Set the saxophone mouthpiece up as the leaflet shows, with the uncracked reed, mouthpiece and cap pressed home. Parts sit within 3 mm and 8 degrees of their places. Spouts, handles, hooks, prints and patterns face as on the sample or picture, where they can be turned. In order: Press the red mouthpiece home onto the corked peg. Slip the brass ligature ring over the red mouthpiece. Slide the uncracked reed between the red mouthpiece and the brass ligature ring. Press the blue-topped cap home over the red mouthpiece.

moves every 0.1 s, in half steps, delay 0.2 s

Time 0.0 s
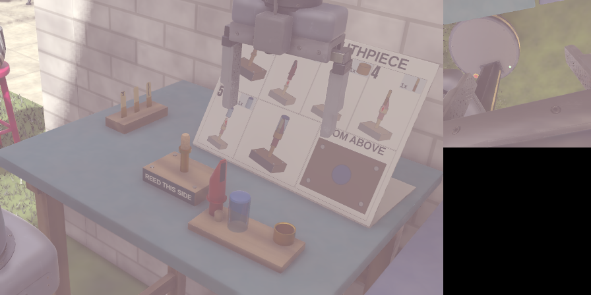C527 R520566395499600499586500449110e437491399

hold
R498496503
R496492509500498500500
R494496524500494500500
R489508546500488500460
R484524564500484500460
R480536578500482500460
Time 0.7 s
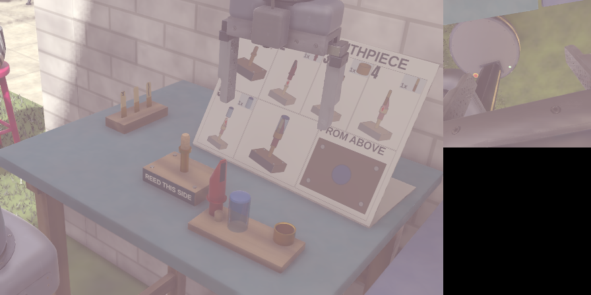C527 R518566400499600499588500453101e435491400

R477546586500480500460
R478552588503478499463
R479554587503478499500
R477554586502478501500
R477554586500478500500
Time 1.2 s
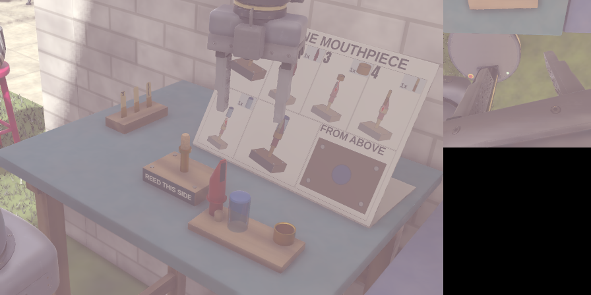C527 R513579423500600499596500471056e436491404

R479556584501480498500
R480560582503480499500
R482562574502482501500
R486562558502486501500
R489562543503488499500
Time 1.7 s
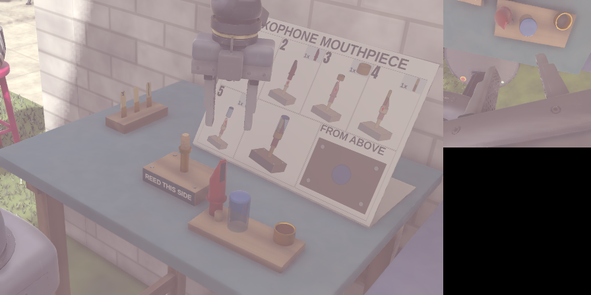C527 R508595445500600499599500490046e442493412

R492550526
R496534509500498500500
R499518502
hold
hold
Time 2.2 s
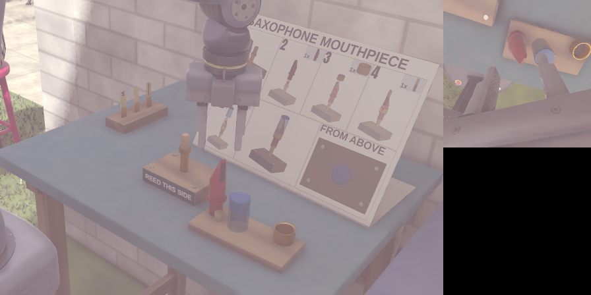C527 R506607452500600500600500495046e448496418

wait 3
R499498497
hold
hold
R500500500
R500506500500498500500
R500516500500496500500
R500534500500496500500
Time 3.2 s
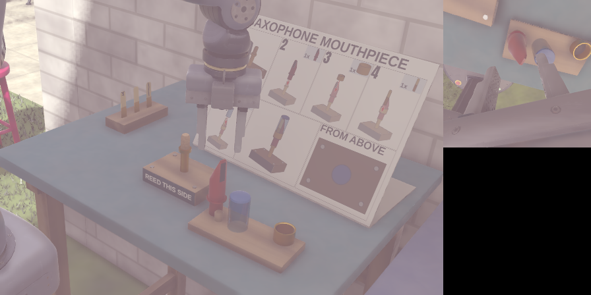C527 R506607452500600500600500496046e448496418

R500548500500494500500
R500558500501494498500
R502560501501494498500
R500558500
R498552499
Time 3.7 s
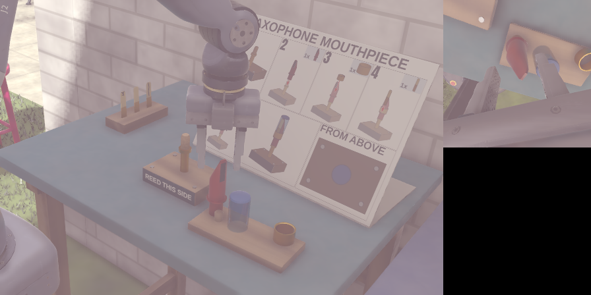C527 R506619452500600500600500500046e456500422

R498538499
R500524500
hold
hold
R498498499500500500460
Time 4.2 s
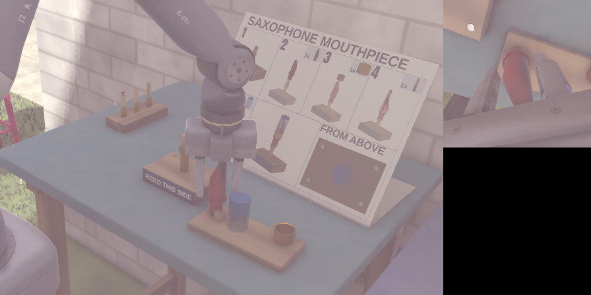C527 R506630452500600500600500502046e461504426

R498500499500500500460
R500500500500500500460
hold
hold
hold
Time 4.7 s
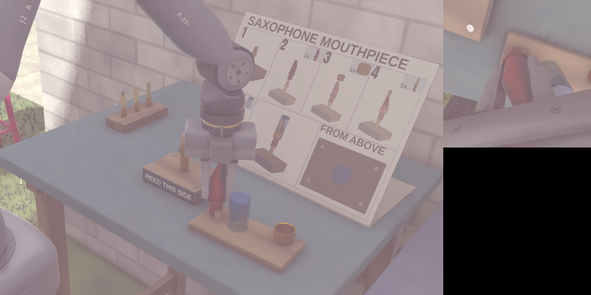C527 R506630452500600500600500502028e461504426

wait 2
R499488497
R498476499
R496456502500504500500
R493440510500514500500
R486432525500534500500
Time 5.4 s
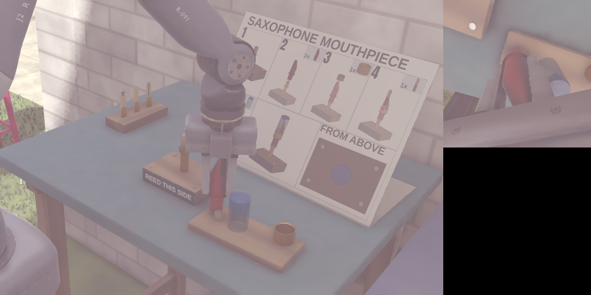C527 R506625452500600500600500500027e458502424

R478436538502554501500
R472448546502568501500
R470458550501574503500
R468466553501576503500
R469468554502578501500
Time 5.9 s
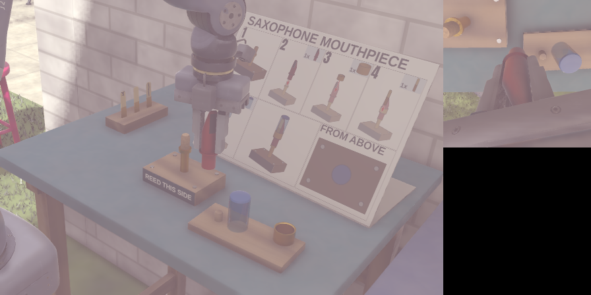C527 R500610463500600500587500452027e448497423

R471470552502578501500
R471474548502574501500
R475486541502562501500
R481496533502550501500
R487506520500534500500
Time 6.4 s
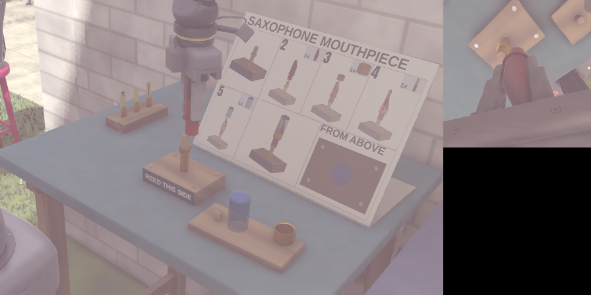C527 R492603476500600501538500407027e443496426

R493512510500518500500
R498510503
hold
hold
R499498497
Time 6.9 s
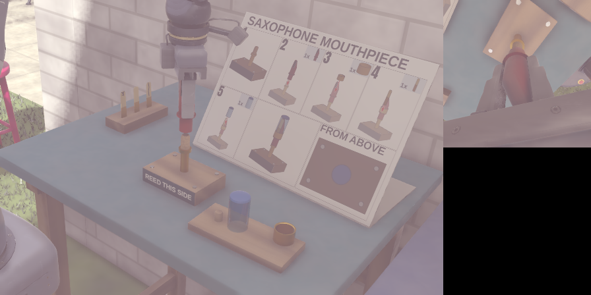C527 R491605480501600501522501402027e443497428

R499500497
R501506498500502500500
R503512499499502502500
R503516499
R501518498
R499518497
R501518498
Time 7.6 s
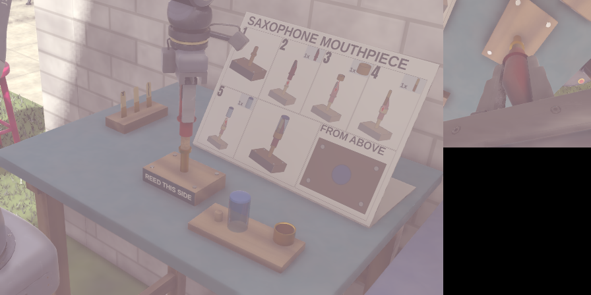C527 R491608480500600500521500402027e445498430

R501516498
R501516498
R501516498
R501518498
R501520498
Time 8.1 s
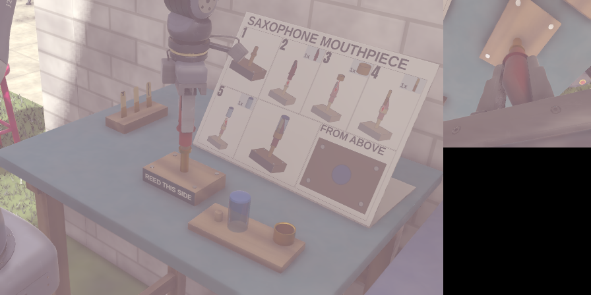C527 R491612480499600500521501402027e447500431

R501520498
R501524498
R502530497
R502536497
R502540497500500500500
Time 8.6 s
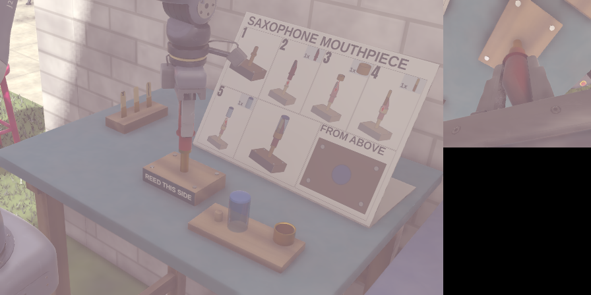C527 R491614480500600500521500402027e447500432

R502542497
hold
hold
R502530497
R502518497
R502506497
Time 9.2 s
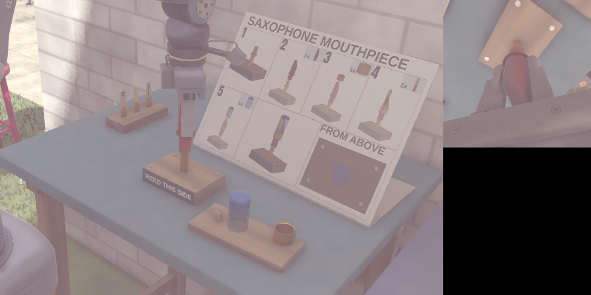C527 R491614480501600500521500402027e447500432

R502496497
R502494497
hold
hold
R502494497498500499521
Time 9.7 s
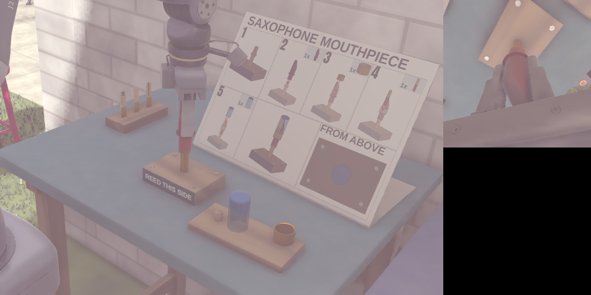C527 R491614480500600500521501402027e447500432

hold
hold
hold
hold
hold
R500496500
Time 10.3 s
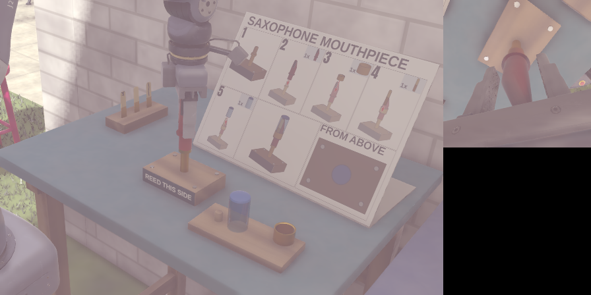C527 R491613480500600500521500402048e447500432

R504486501
R522482503500500500503
R548484507
R571496508
R588508505
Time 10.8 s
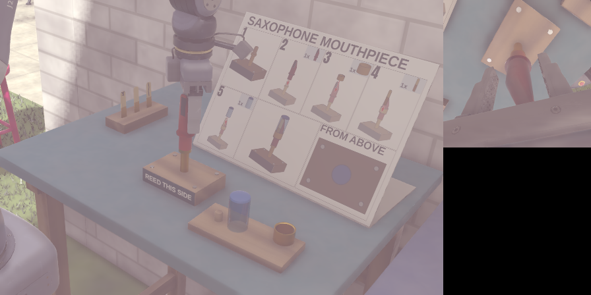C527 R496610481500600500521500402051e449501432

R591520485
R585526458
R572526434501500498500
R558526419
R547528409
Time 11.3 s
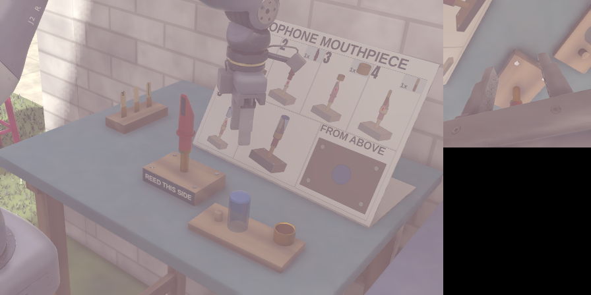C527 R519615473500600500521500402051e462508432

R539528404
R535528403
R530530403
R526532412
R522534426
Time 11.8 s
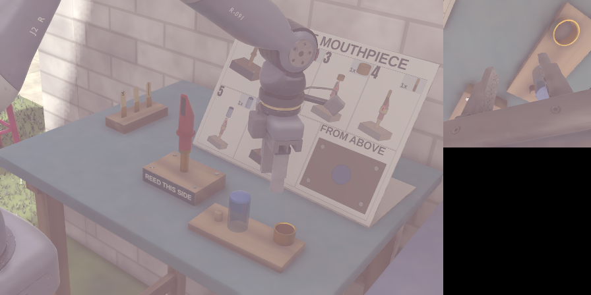C527 R530623448500600500521500402051e470509422

R518532447
R510526471
R503516488
hold
R498500499
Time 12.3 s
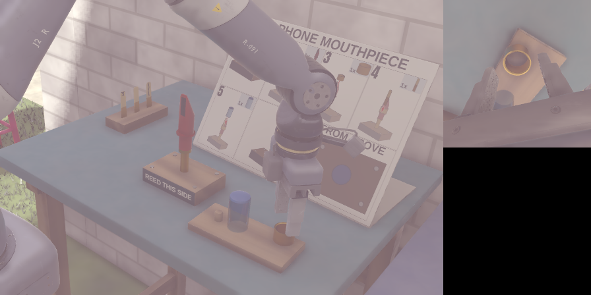C527 R534631436500600500521500402051e476512418

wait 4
R497498501
hold
hold
hold
R499510502
R498522503
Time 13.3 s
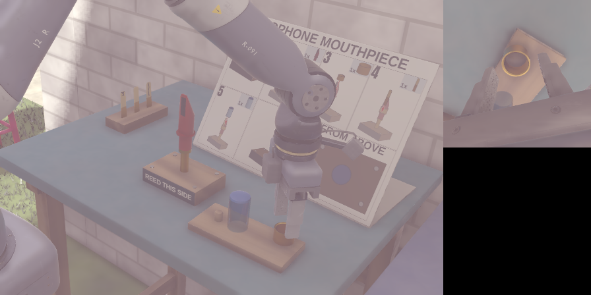C527 R533631436500600500521500402051e476512418

R499526502
R498524499
R498514499
hold
hold
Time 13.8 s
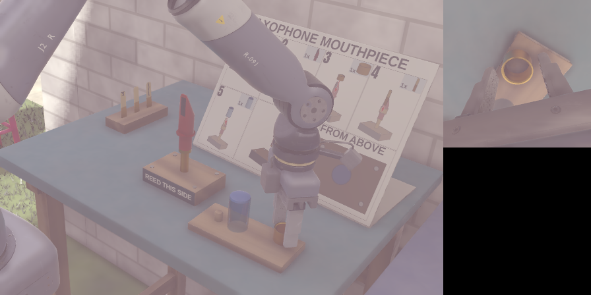C527 R533637436500600500521500402051e479515419

R498498499500500500460
R498498499500500500460
R498500499500500500460
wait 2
R500498500500500500460
R500498500500500500465
hold
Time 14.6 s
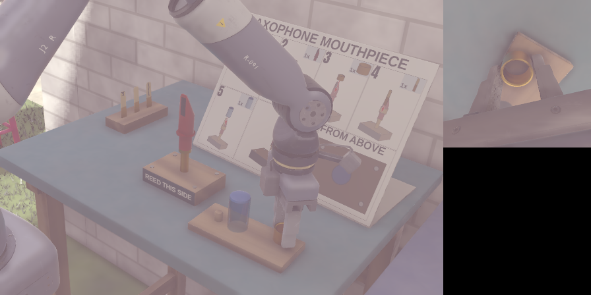C527 R533637436500600500521500402035e479515419

hold
hold
R497488501
R496476502
R491456506500502500500
R485440512500504500500
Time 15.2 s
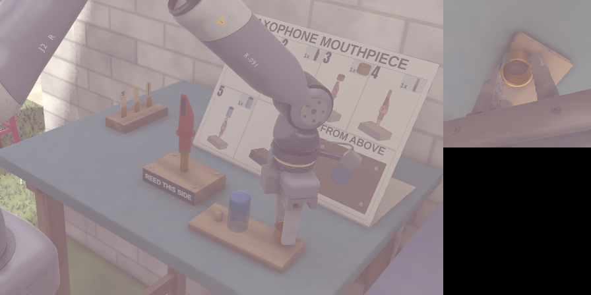C527 R533635436500600500521500402034e477514419

R472426525500508500500
R460420536500514500500
R450422546500518500500
R443428554502518501500
R438436558502520501500
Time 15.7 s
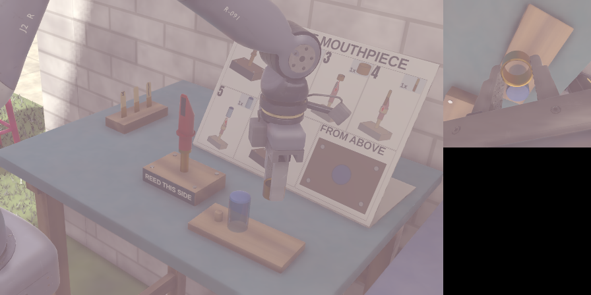C527 R525615444500600500511500401034e463504419

R438442558502520501500
R437442559500520500500
R437444559500522500500
R437444559502522501500
R437444559502522501500
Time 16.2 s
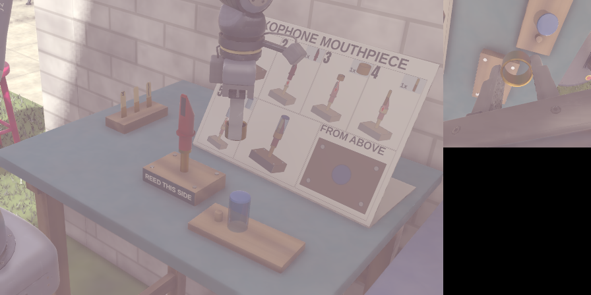C527 R508599461501600500491500400034e447496420

R437450559502522501500
R440462559502520501500
R450486546502516501500
R464504534502512501500
R479516517500508500500
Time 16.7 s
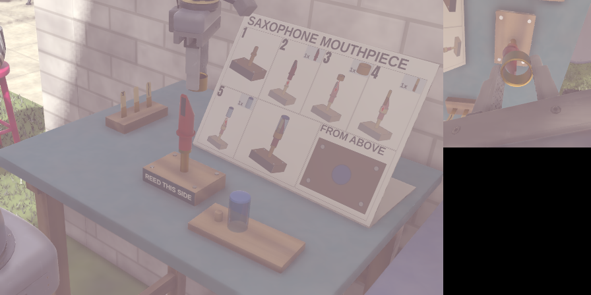C527 R493588476501600500473501404034e438494421

R491520506
R499514502
R500504500
hold
hold
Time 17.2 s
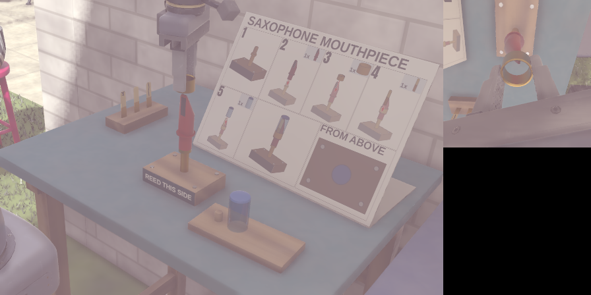C527 R490592479501600500469501405034e438494423

hold
hold
R501500498
hold
R501500498
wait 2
R503508499501500503500
R504518501499500504500
R506532502499500504500
R506544502
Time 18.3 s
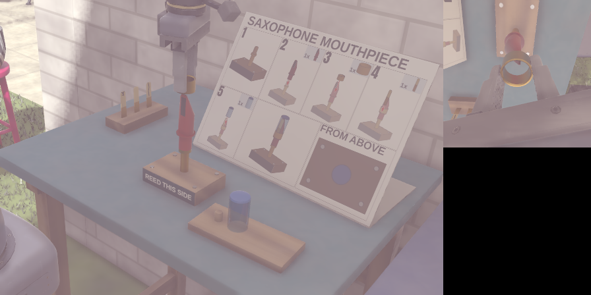C527 R490593479500600500470500405034e440495424

R503546502502502501500
R502540501
R498536499
R498534499
R499532497
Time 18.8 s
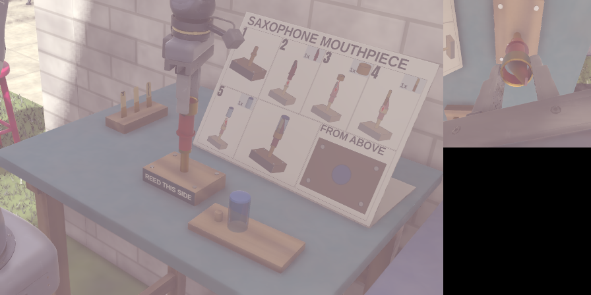C527 R491604480498600501469500405034e445498428

R499528497
R499522497
R499516497
R499508497
hold
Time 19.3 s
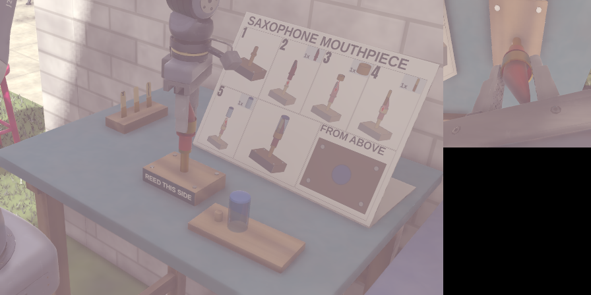C527 R491612480498600501469500405034e447500431

hold
R499500497498500499516
hold
hold
hold
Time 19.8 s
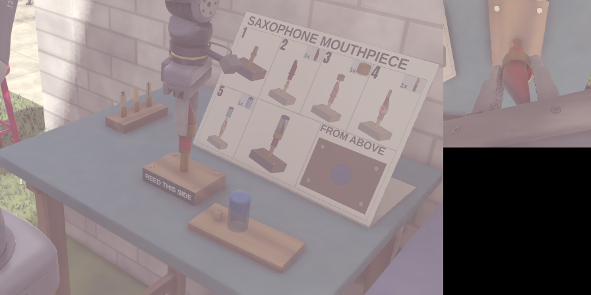C527 R491613480499600501469500405043e447500431

R501492498
R500482500
R497460501
R493436503
R483422508500502500500
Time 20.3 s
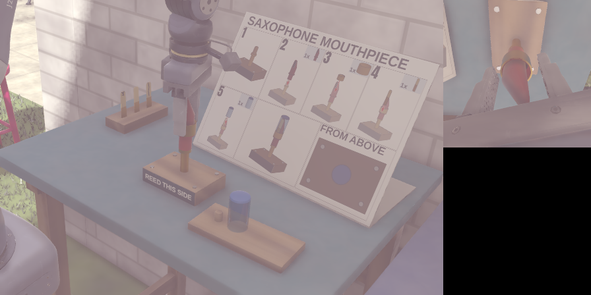C527 R491610480499600500469500405050e445499430

R468418520500504500500
R448432533500506500473
R431464543500508500500
R420494553498510499500
R417518558498512499500
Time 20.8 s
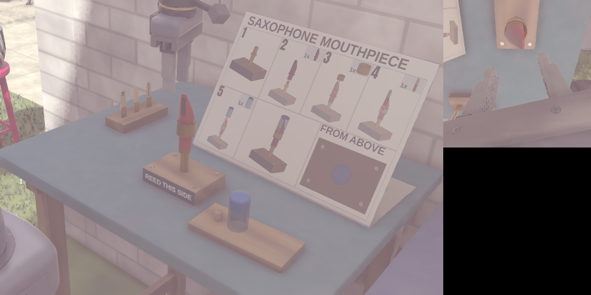C527 R482592485499600500465500406044e436494425

R418530566499514497500
R430534574499514497500
R440536585500512500500
R453536594500512500500
R470534597499514497500
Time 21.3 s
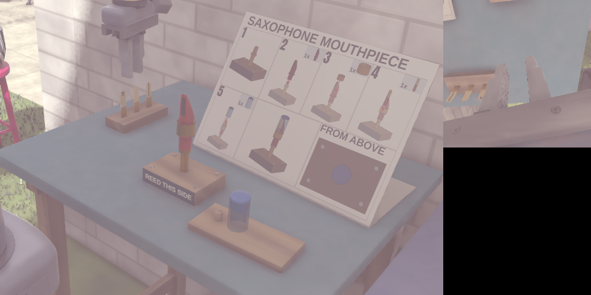C527 R461598504502600499455500411023e432499438

R484534602499514497500
R497534603501512498500
R503534605501510498500
R507536595501510498500
R507538581500508500500
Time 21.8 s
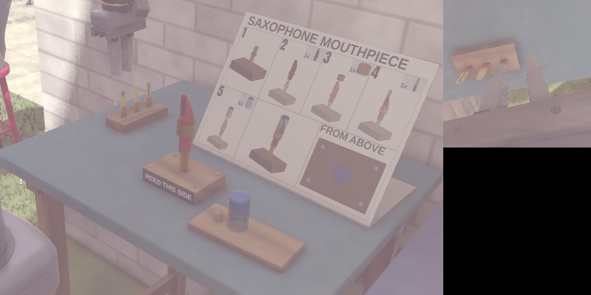C527 R456607532504600497444500417023e434515461

R506536557500506500500
R503528528501504498500
R502516511
hold
R501500498
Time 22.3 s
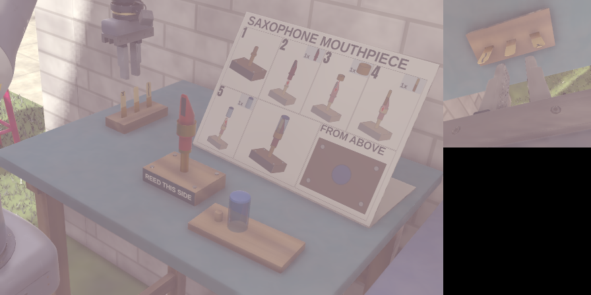C527 R457617548505600496439500421023e435528473

hold
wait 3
R501498496
hold
hold
hold
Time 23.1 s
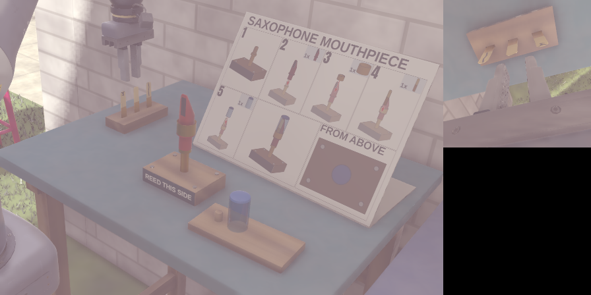C527 R457617548505600497439500421023e435528473

R504504498
R506512499
R507524500
R506532499502502501500
R504536498
R502534497
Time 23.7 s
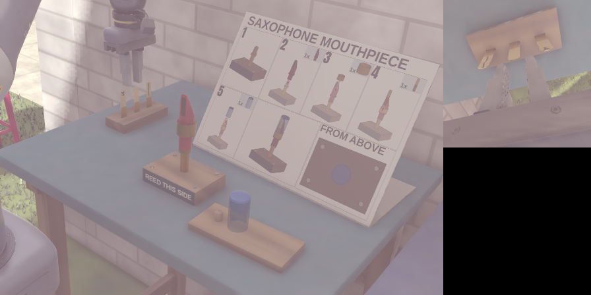C527 R458622549505600497439500421023e436531474

R502528497
R502518497
R501506498500500500500
hold
hold
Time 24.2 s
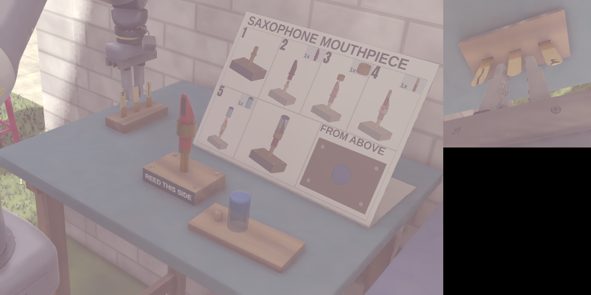C527 R458629548504600497439500421023e437533476

R499498497500500500497
hold
R501498498500500500497
hold
R501498498500500500497
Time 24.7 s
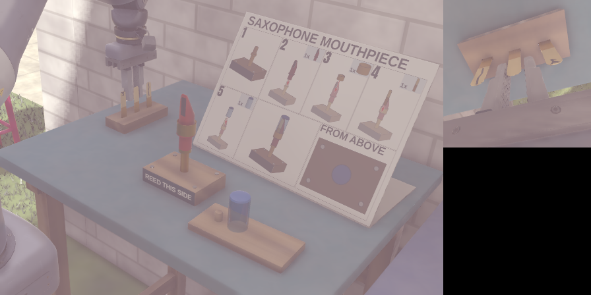C527 R458629548504600497439500421017e436534476

hold
R499498497500500500497
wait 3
R501488498
R502478497
R502464494502498501500
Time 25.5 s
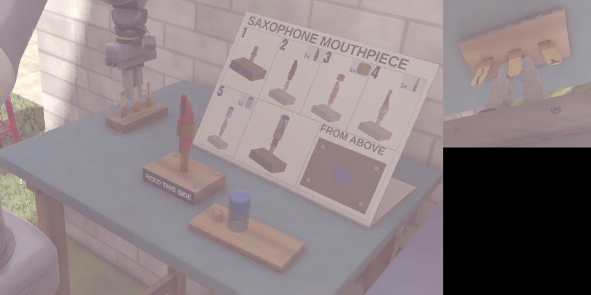C527 R458629548504600496439500421015e436533476

R500456486502494501500
R502452468500484500500
R505458446500472500500
R507460423502460501500
R507460409501454503500
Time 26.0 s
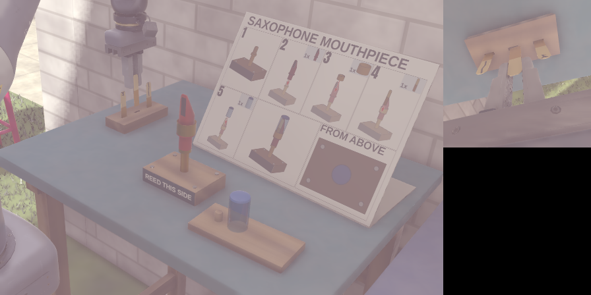C527 R458619544504600497446500416015e436523469

R509462403501450503500
R511468402501448503500
R515468400500448500500
R519466402500448500500
R523466403499446502500
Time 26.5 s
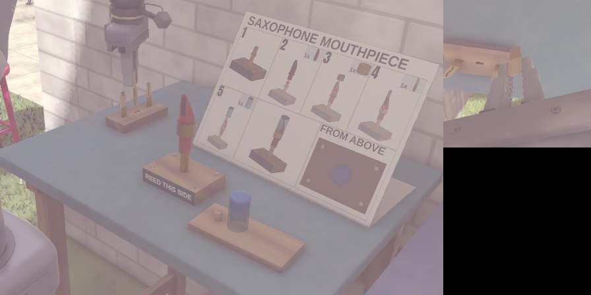C527 R461609519503600500488500401015e435505448

R527466403499446502500
R534466408499448502500
R539466408499446502500
R544468411499446502500
R549468415499448502500
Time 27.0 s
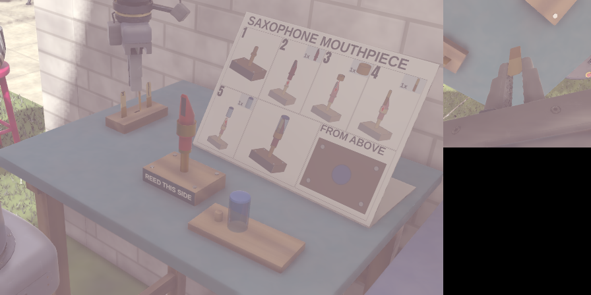C527 R468600494501600502537501407015e434495428

R553472422497450501500
R552480439497454501500
R551490462497462501500
R546500485497472501500
R534508503500484500500
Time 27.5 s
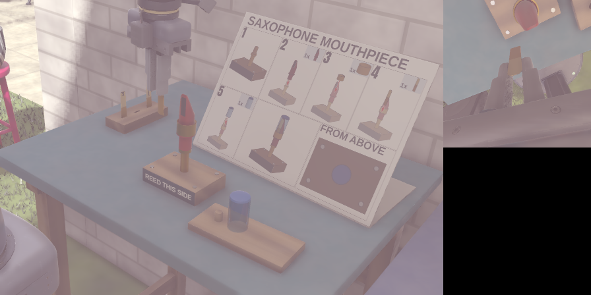C527 R481593474498600501575502433015e434492418

R522510510500494500500
hold
hold
R499498502
hold
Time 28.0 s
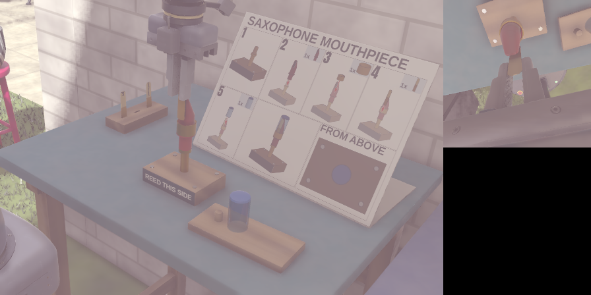C527 R488595474498600500581502441015e438494421

R500500500
R502504501504500498500
R505508503507498497500
R505510503507498497500
R502514501
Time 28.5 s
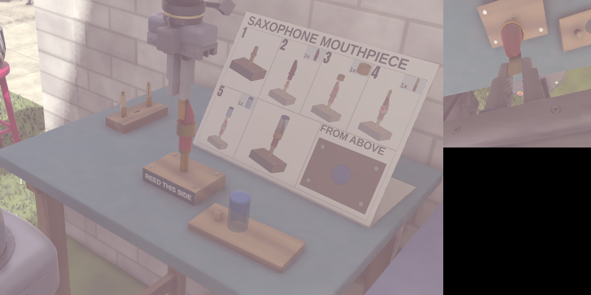C527 R488595475499600502581502442015e438494421

R500516500
R500516500
R500518500499500502500
R500520500
R500518500
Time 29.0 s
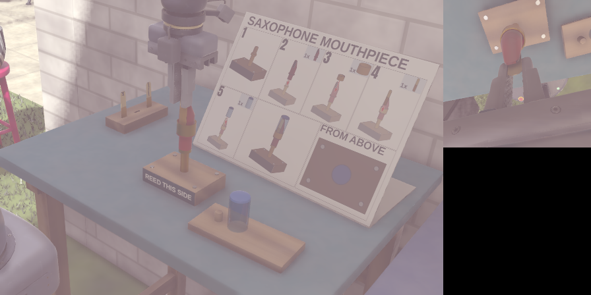C527 R489599475499600503582502442015e440495423

R499514497500500500500
R499508497
hold
R500502500
hold
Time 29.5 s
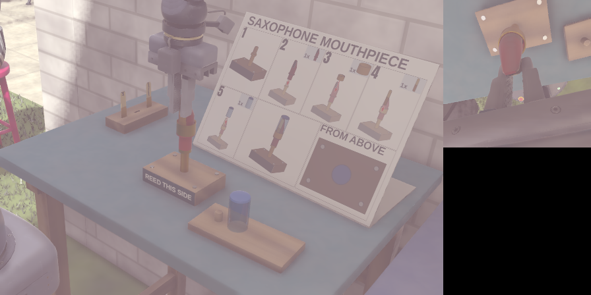C527 R488603475499600503582503442015e441495424

R500502500499500502512
hold
hold
hold
R499496497
R499486497
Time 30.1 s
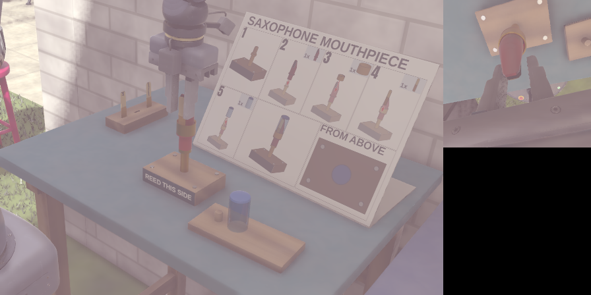C527 R488604476498600502582503442027e441496424

R501474498
R502452497
R505432492500502500500
R514426483498504499500
R523438472498506499524
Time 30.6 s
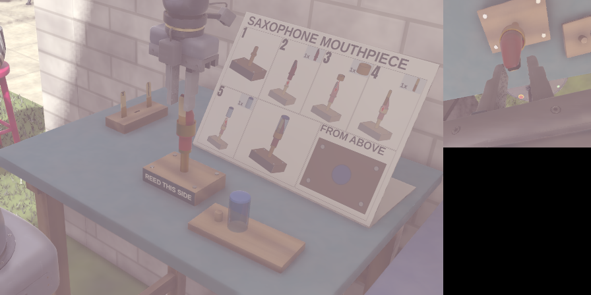C527 R489596475498600502582503442027e438494420

R531470460500510500500
R540504450500512500500
R547538442498514499500
R553560437498516499500
R553568437498516499500
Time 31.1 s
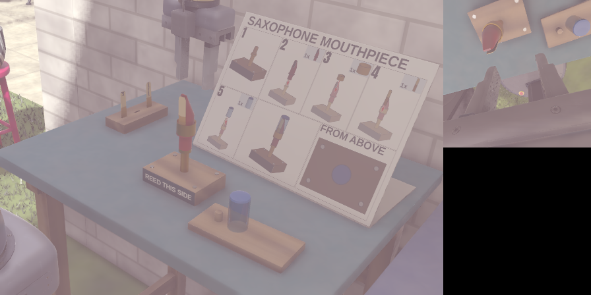C527 R497587465499600502576502435051e439493416

R552570436498516499500
R549574439498514499500
R546578444497512498500
R535574458497510498500
R521566471499508497500
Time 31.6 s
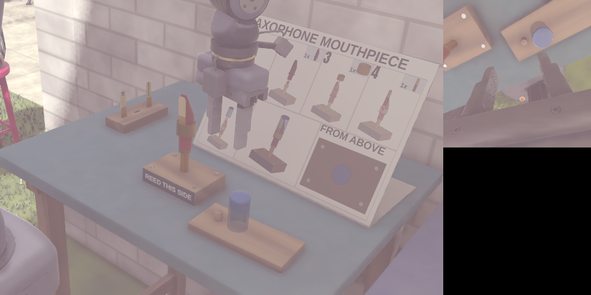C527 R511607448499600501566501425051e453498417

R511550483
R503532495
R500514500
hold
hold
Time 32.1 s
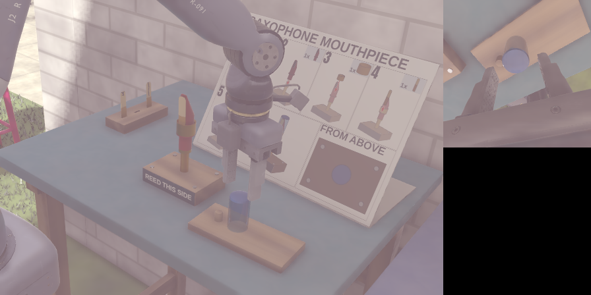C527 R515621443500600500563500422051e461502419

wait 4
R499500502
hold
hold
hold
R498506499
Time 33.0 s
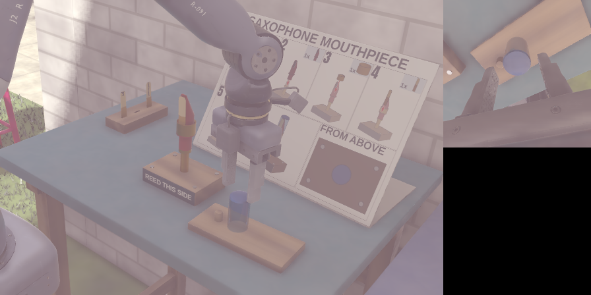C527 R515621443500600500563500422051e460502419

R498516499
R498530499
R500538500499500502500
R498534499
R500522500
R498510499
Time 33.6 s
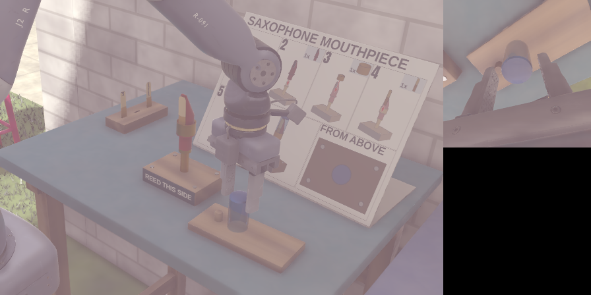C527 R515628443499600500563500422051e465505421

hold
hold
R500498500500500500460
R500500500500500500460
R498500499500500500460
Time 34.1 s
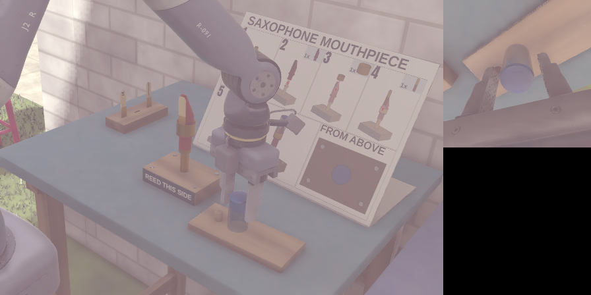C527 R515630443500600500563500422050e466506422

R498500499500500500460
hold
hold
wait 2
R498488499
R497476501
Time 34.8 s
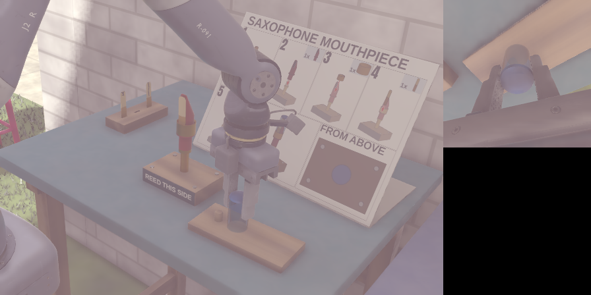C527 R515631443500600500563500422034e466506422

R495456504
R492438512
R483422522502500501500
R475414534
R468416546
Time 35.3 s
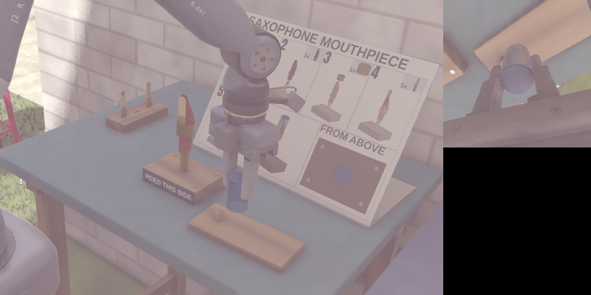C527 R513617446500600500563500422034e457500419

R462420554
R459424559501500503500
R459428559
R458430561501500503500
R456432560
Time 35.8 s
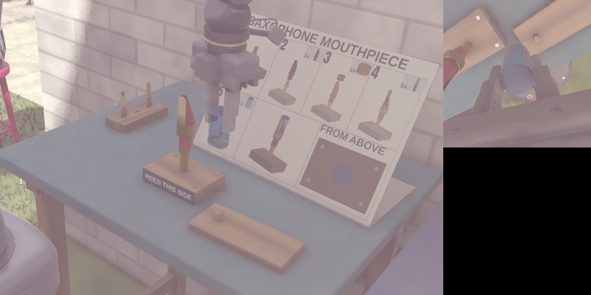C527 R503596461499600500563501422034e444495418

R456440560501500503500
R462454554
R470480545
R479502532502500501500
R486516517
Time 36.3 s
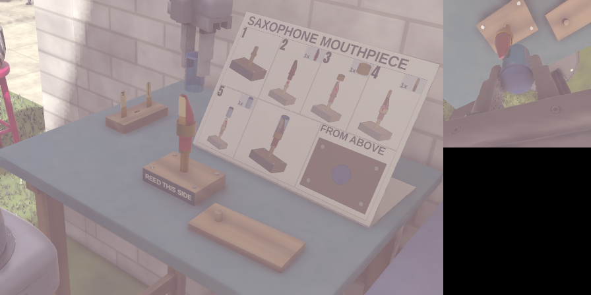C527 R493582476498600500562501422034e438494420

R494518506
R500512500
hold
R499500497
R498500499
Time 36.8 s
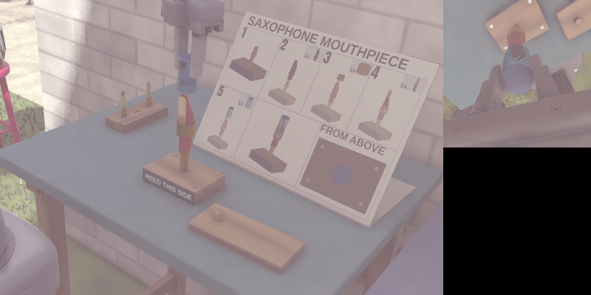C527 R491585479497600500562502422034e439494422

hold
hold
R498508499
R498518499501500498500
R498528499501500496500
R499536502
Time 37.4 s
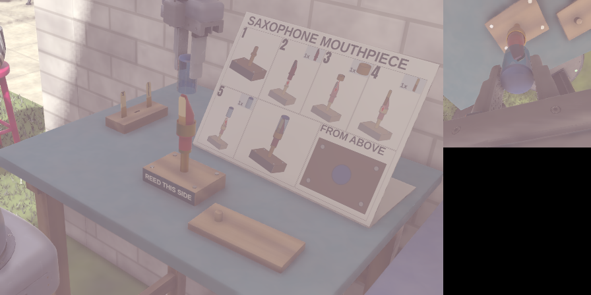C527 R491587479497600501562502422034e439494422

R501538503
R503534502501500498500
R502526501
R500522500
R500522500
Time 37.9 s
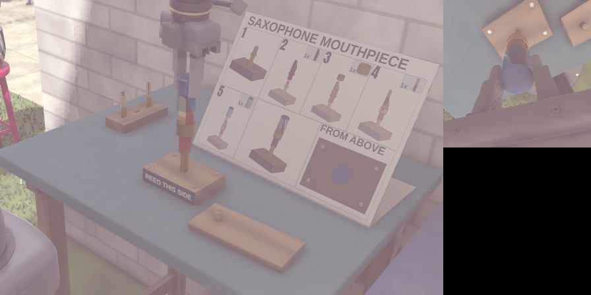C527 R491596479500600501563501422034e441496425

R500524500497500501500
R499526497
R501526498
R499534497
R499542497
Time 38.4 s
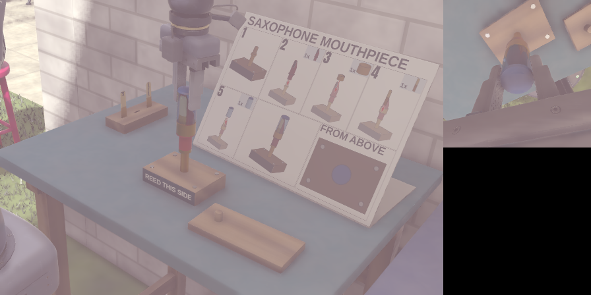C527 R491601480500600500563500422034e443497427

hold
R503502502500500500500
hold
hold
hold
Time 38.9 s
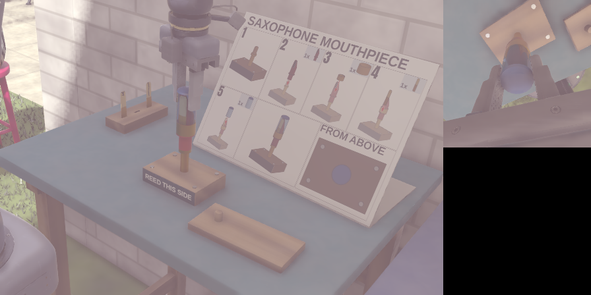C527 R491601480499600500563500422034e443497427

hold
R502502501
R502500501
R500498500
R501498498
R502496497
hold
R502496497501500498500
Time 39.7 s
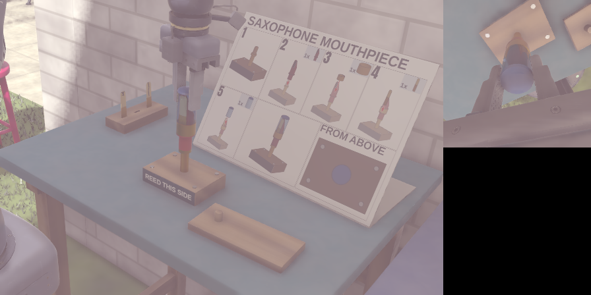C527 R491601480499600500563500422034e443497427

hold
hold
R501496498501500498522
hold
hold
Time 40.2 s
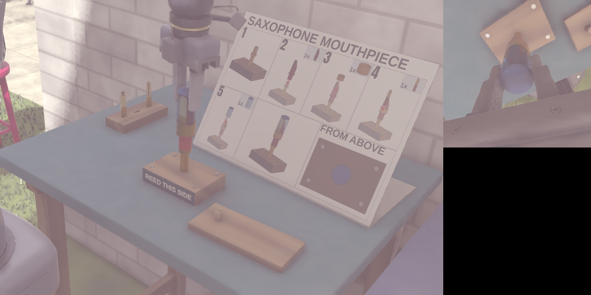C527 R491601480499600501563501422034e442497426

hold
hold
R499490497
R499478497
R499456497
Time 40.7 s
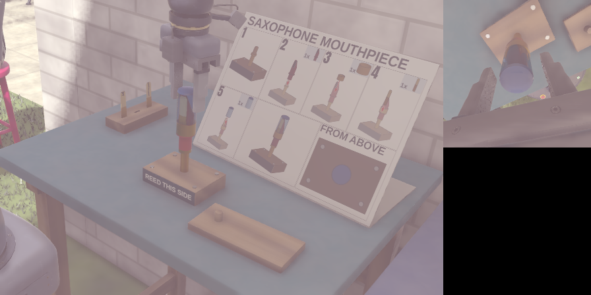C527 R491600480500600501563501422056e442496426

R498436496
R482426484
R464424467
R451438454
R448456452
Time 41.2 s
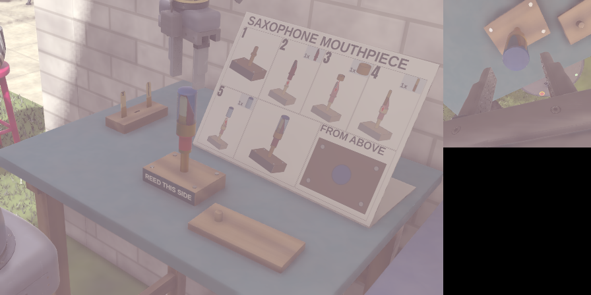C527 R489585477500600501563501422056e434492417

R459474461
R473486475
R486494488
hold
hold
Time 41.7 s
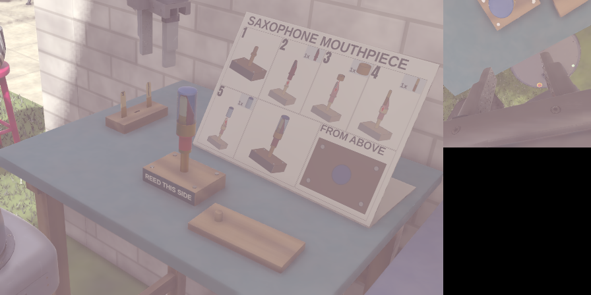C527 R478576468500600501563501422056e424490407

hold
R501500498
hold
R501500498
hold
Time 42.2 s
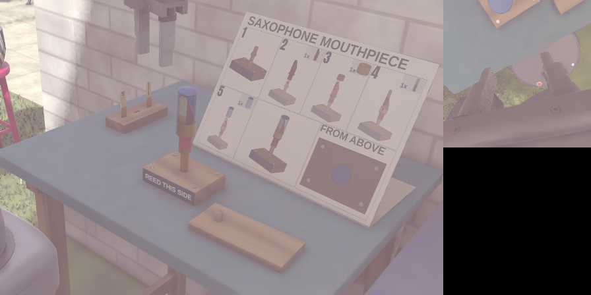C527 R478576468500600501563501422056e424490407

R501500498
hold
hold
hold
hold
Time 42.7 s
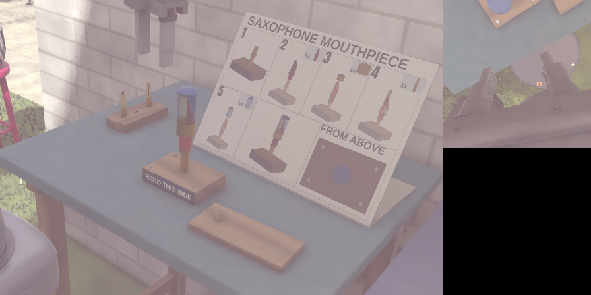C527 R478576468500600501563501422056e425490407

done
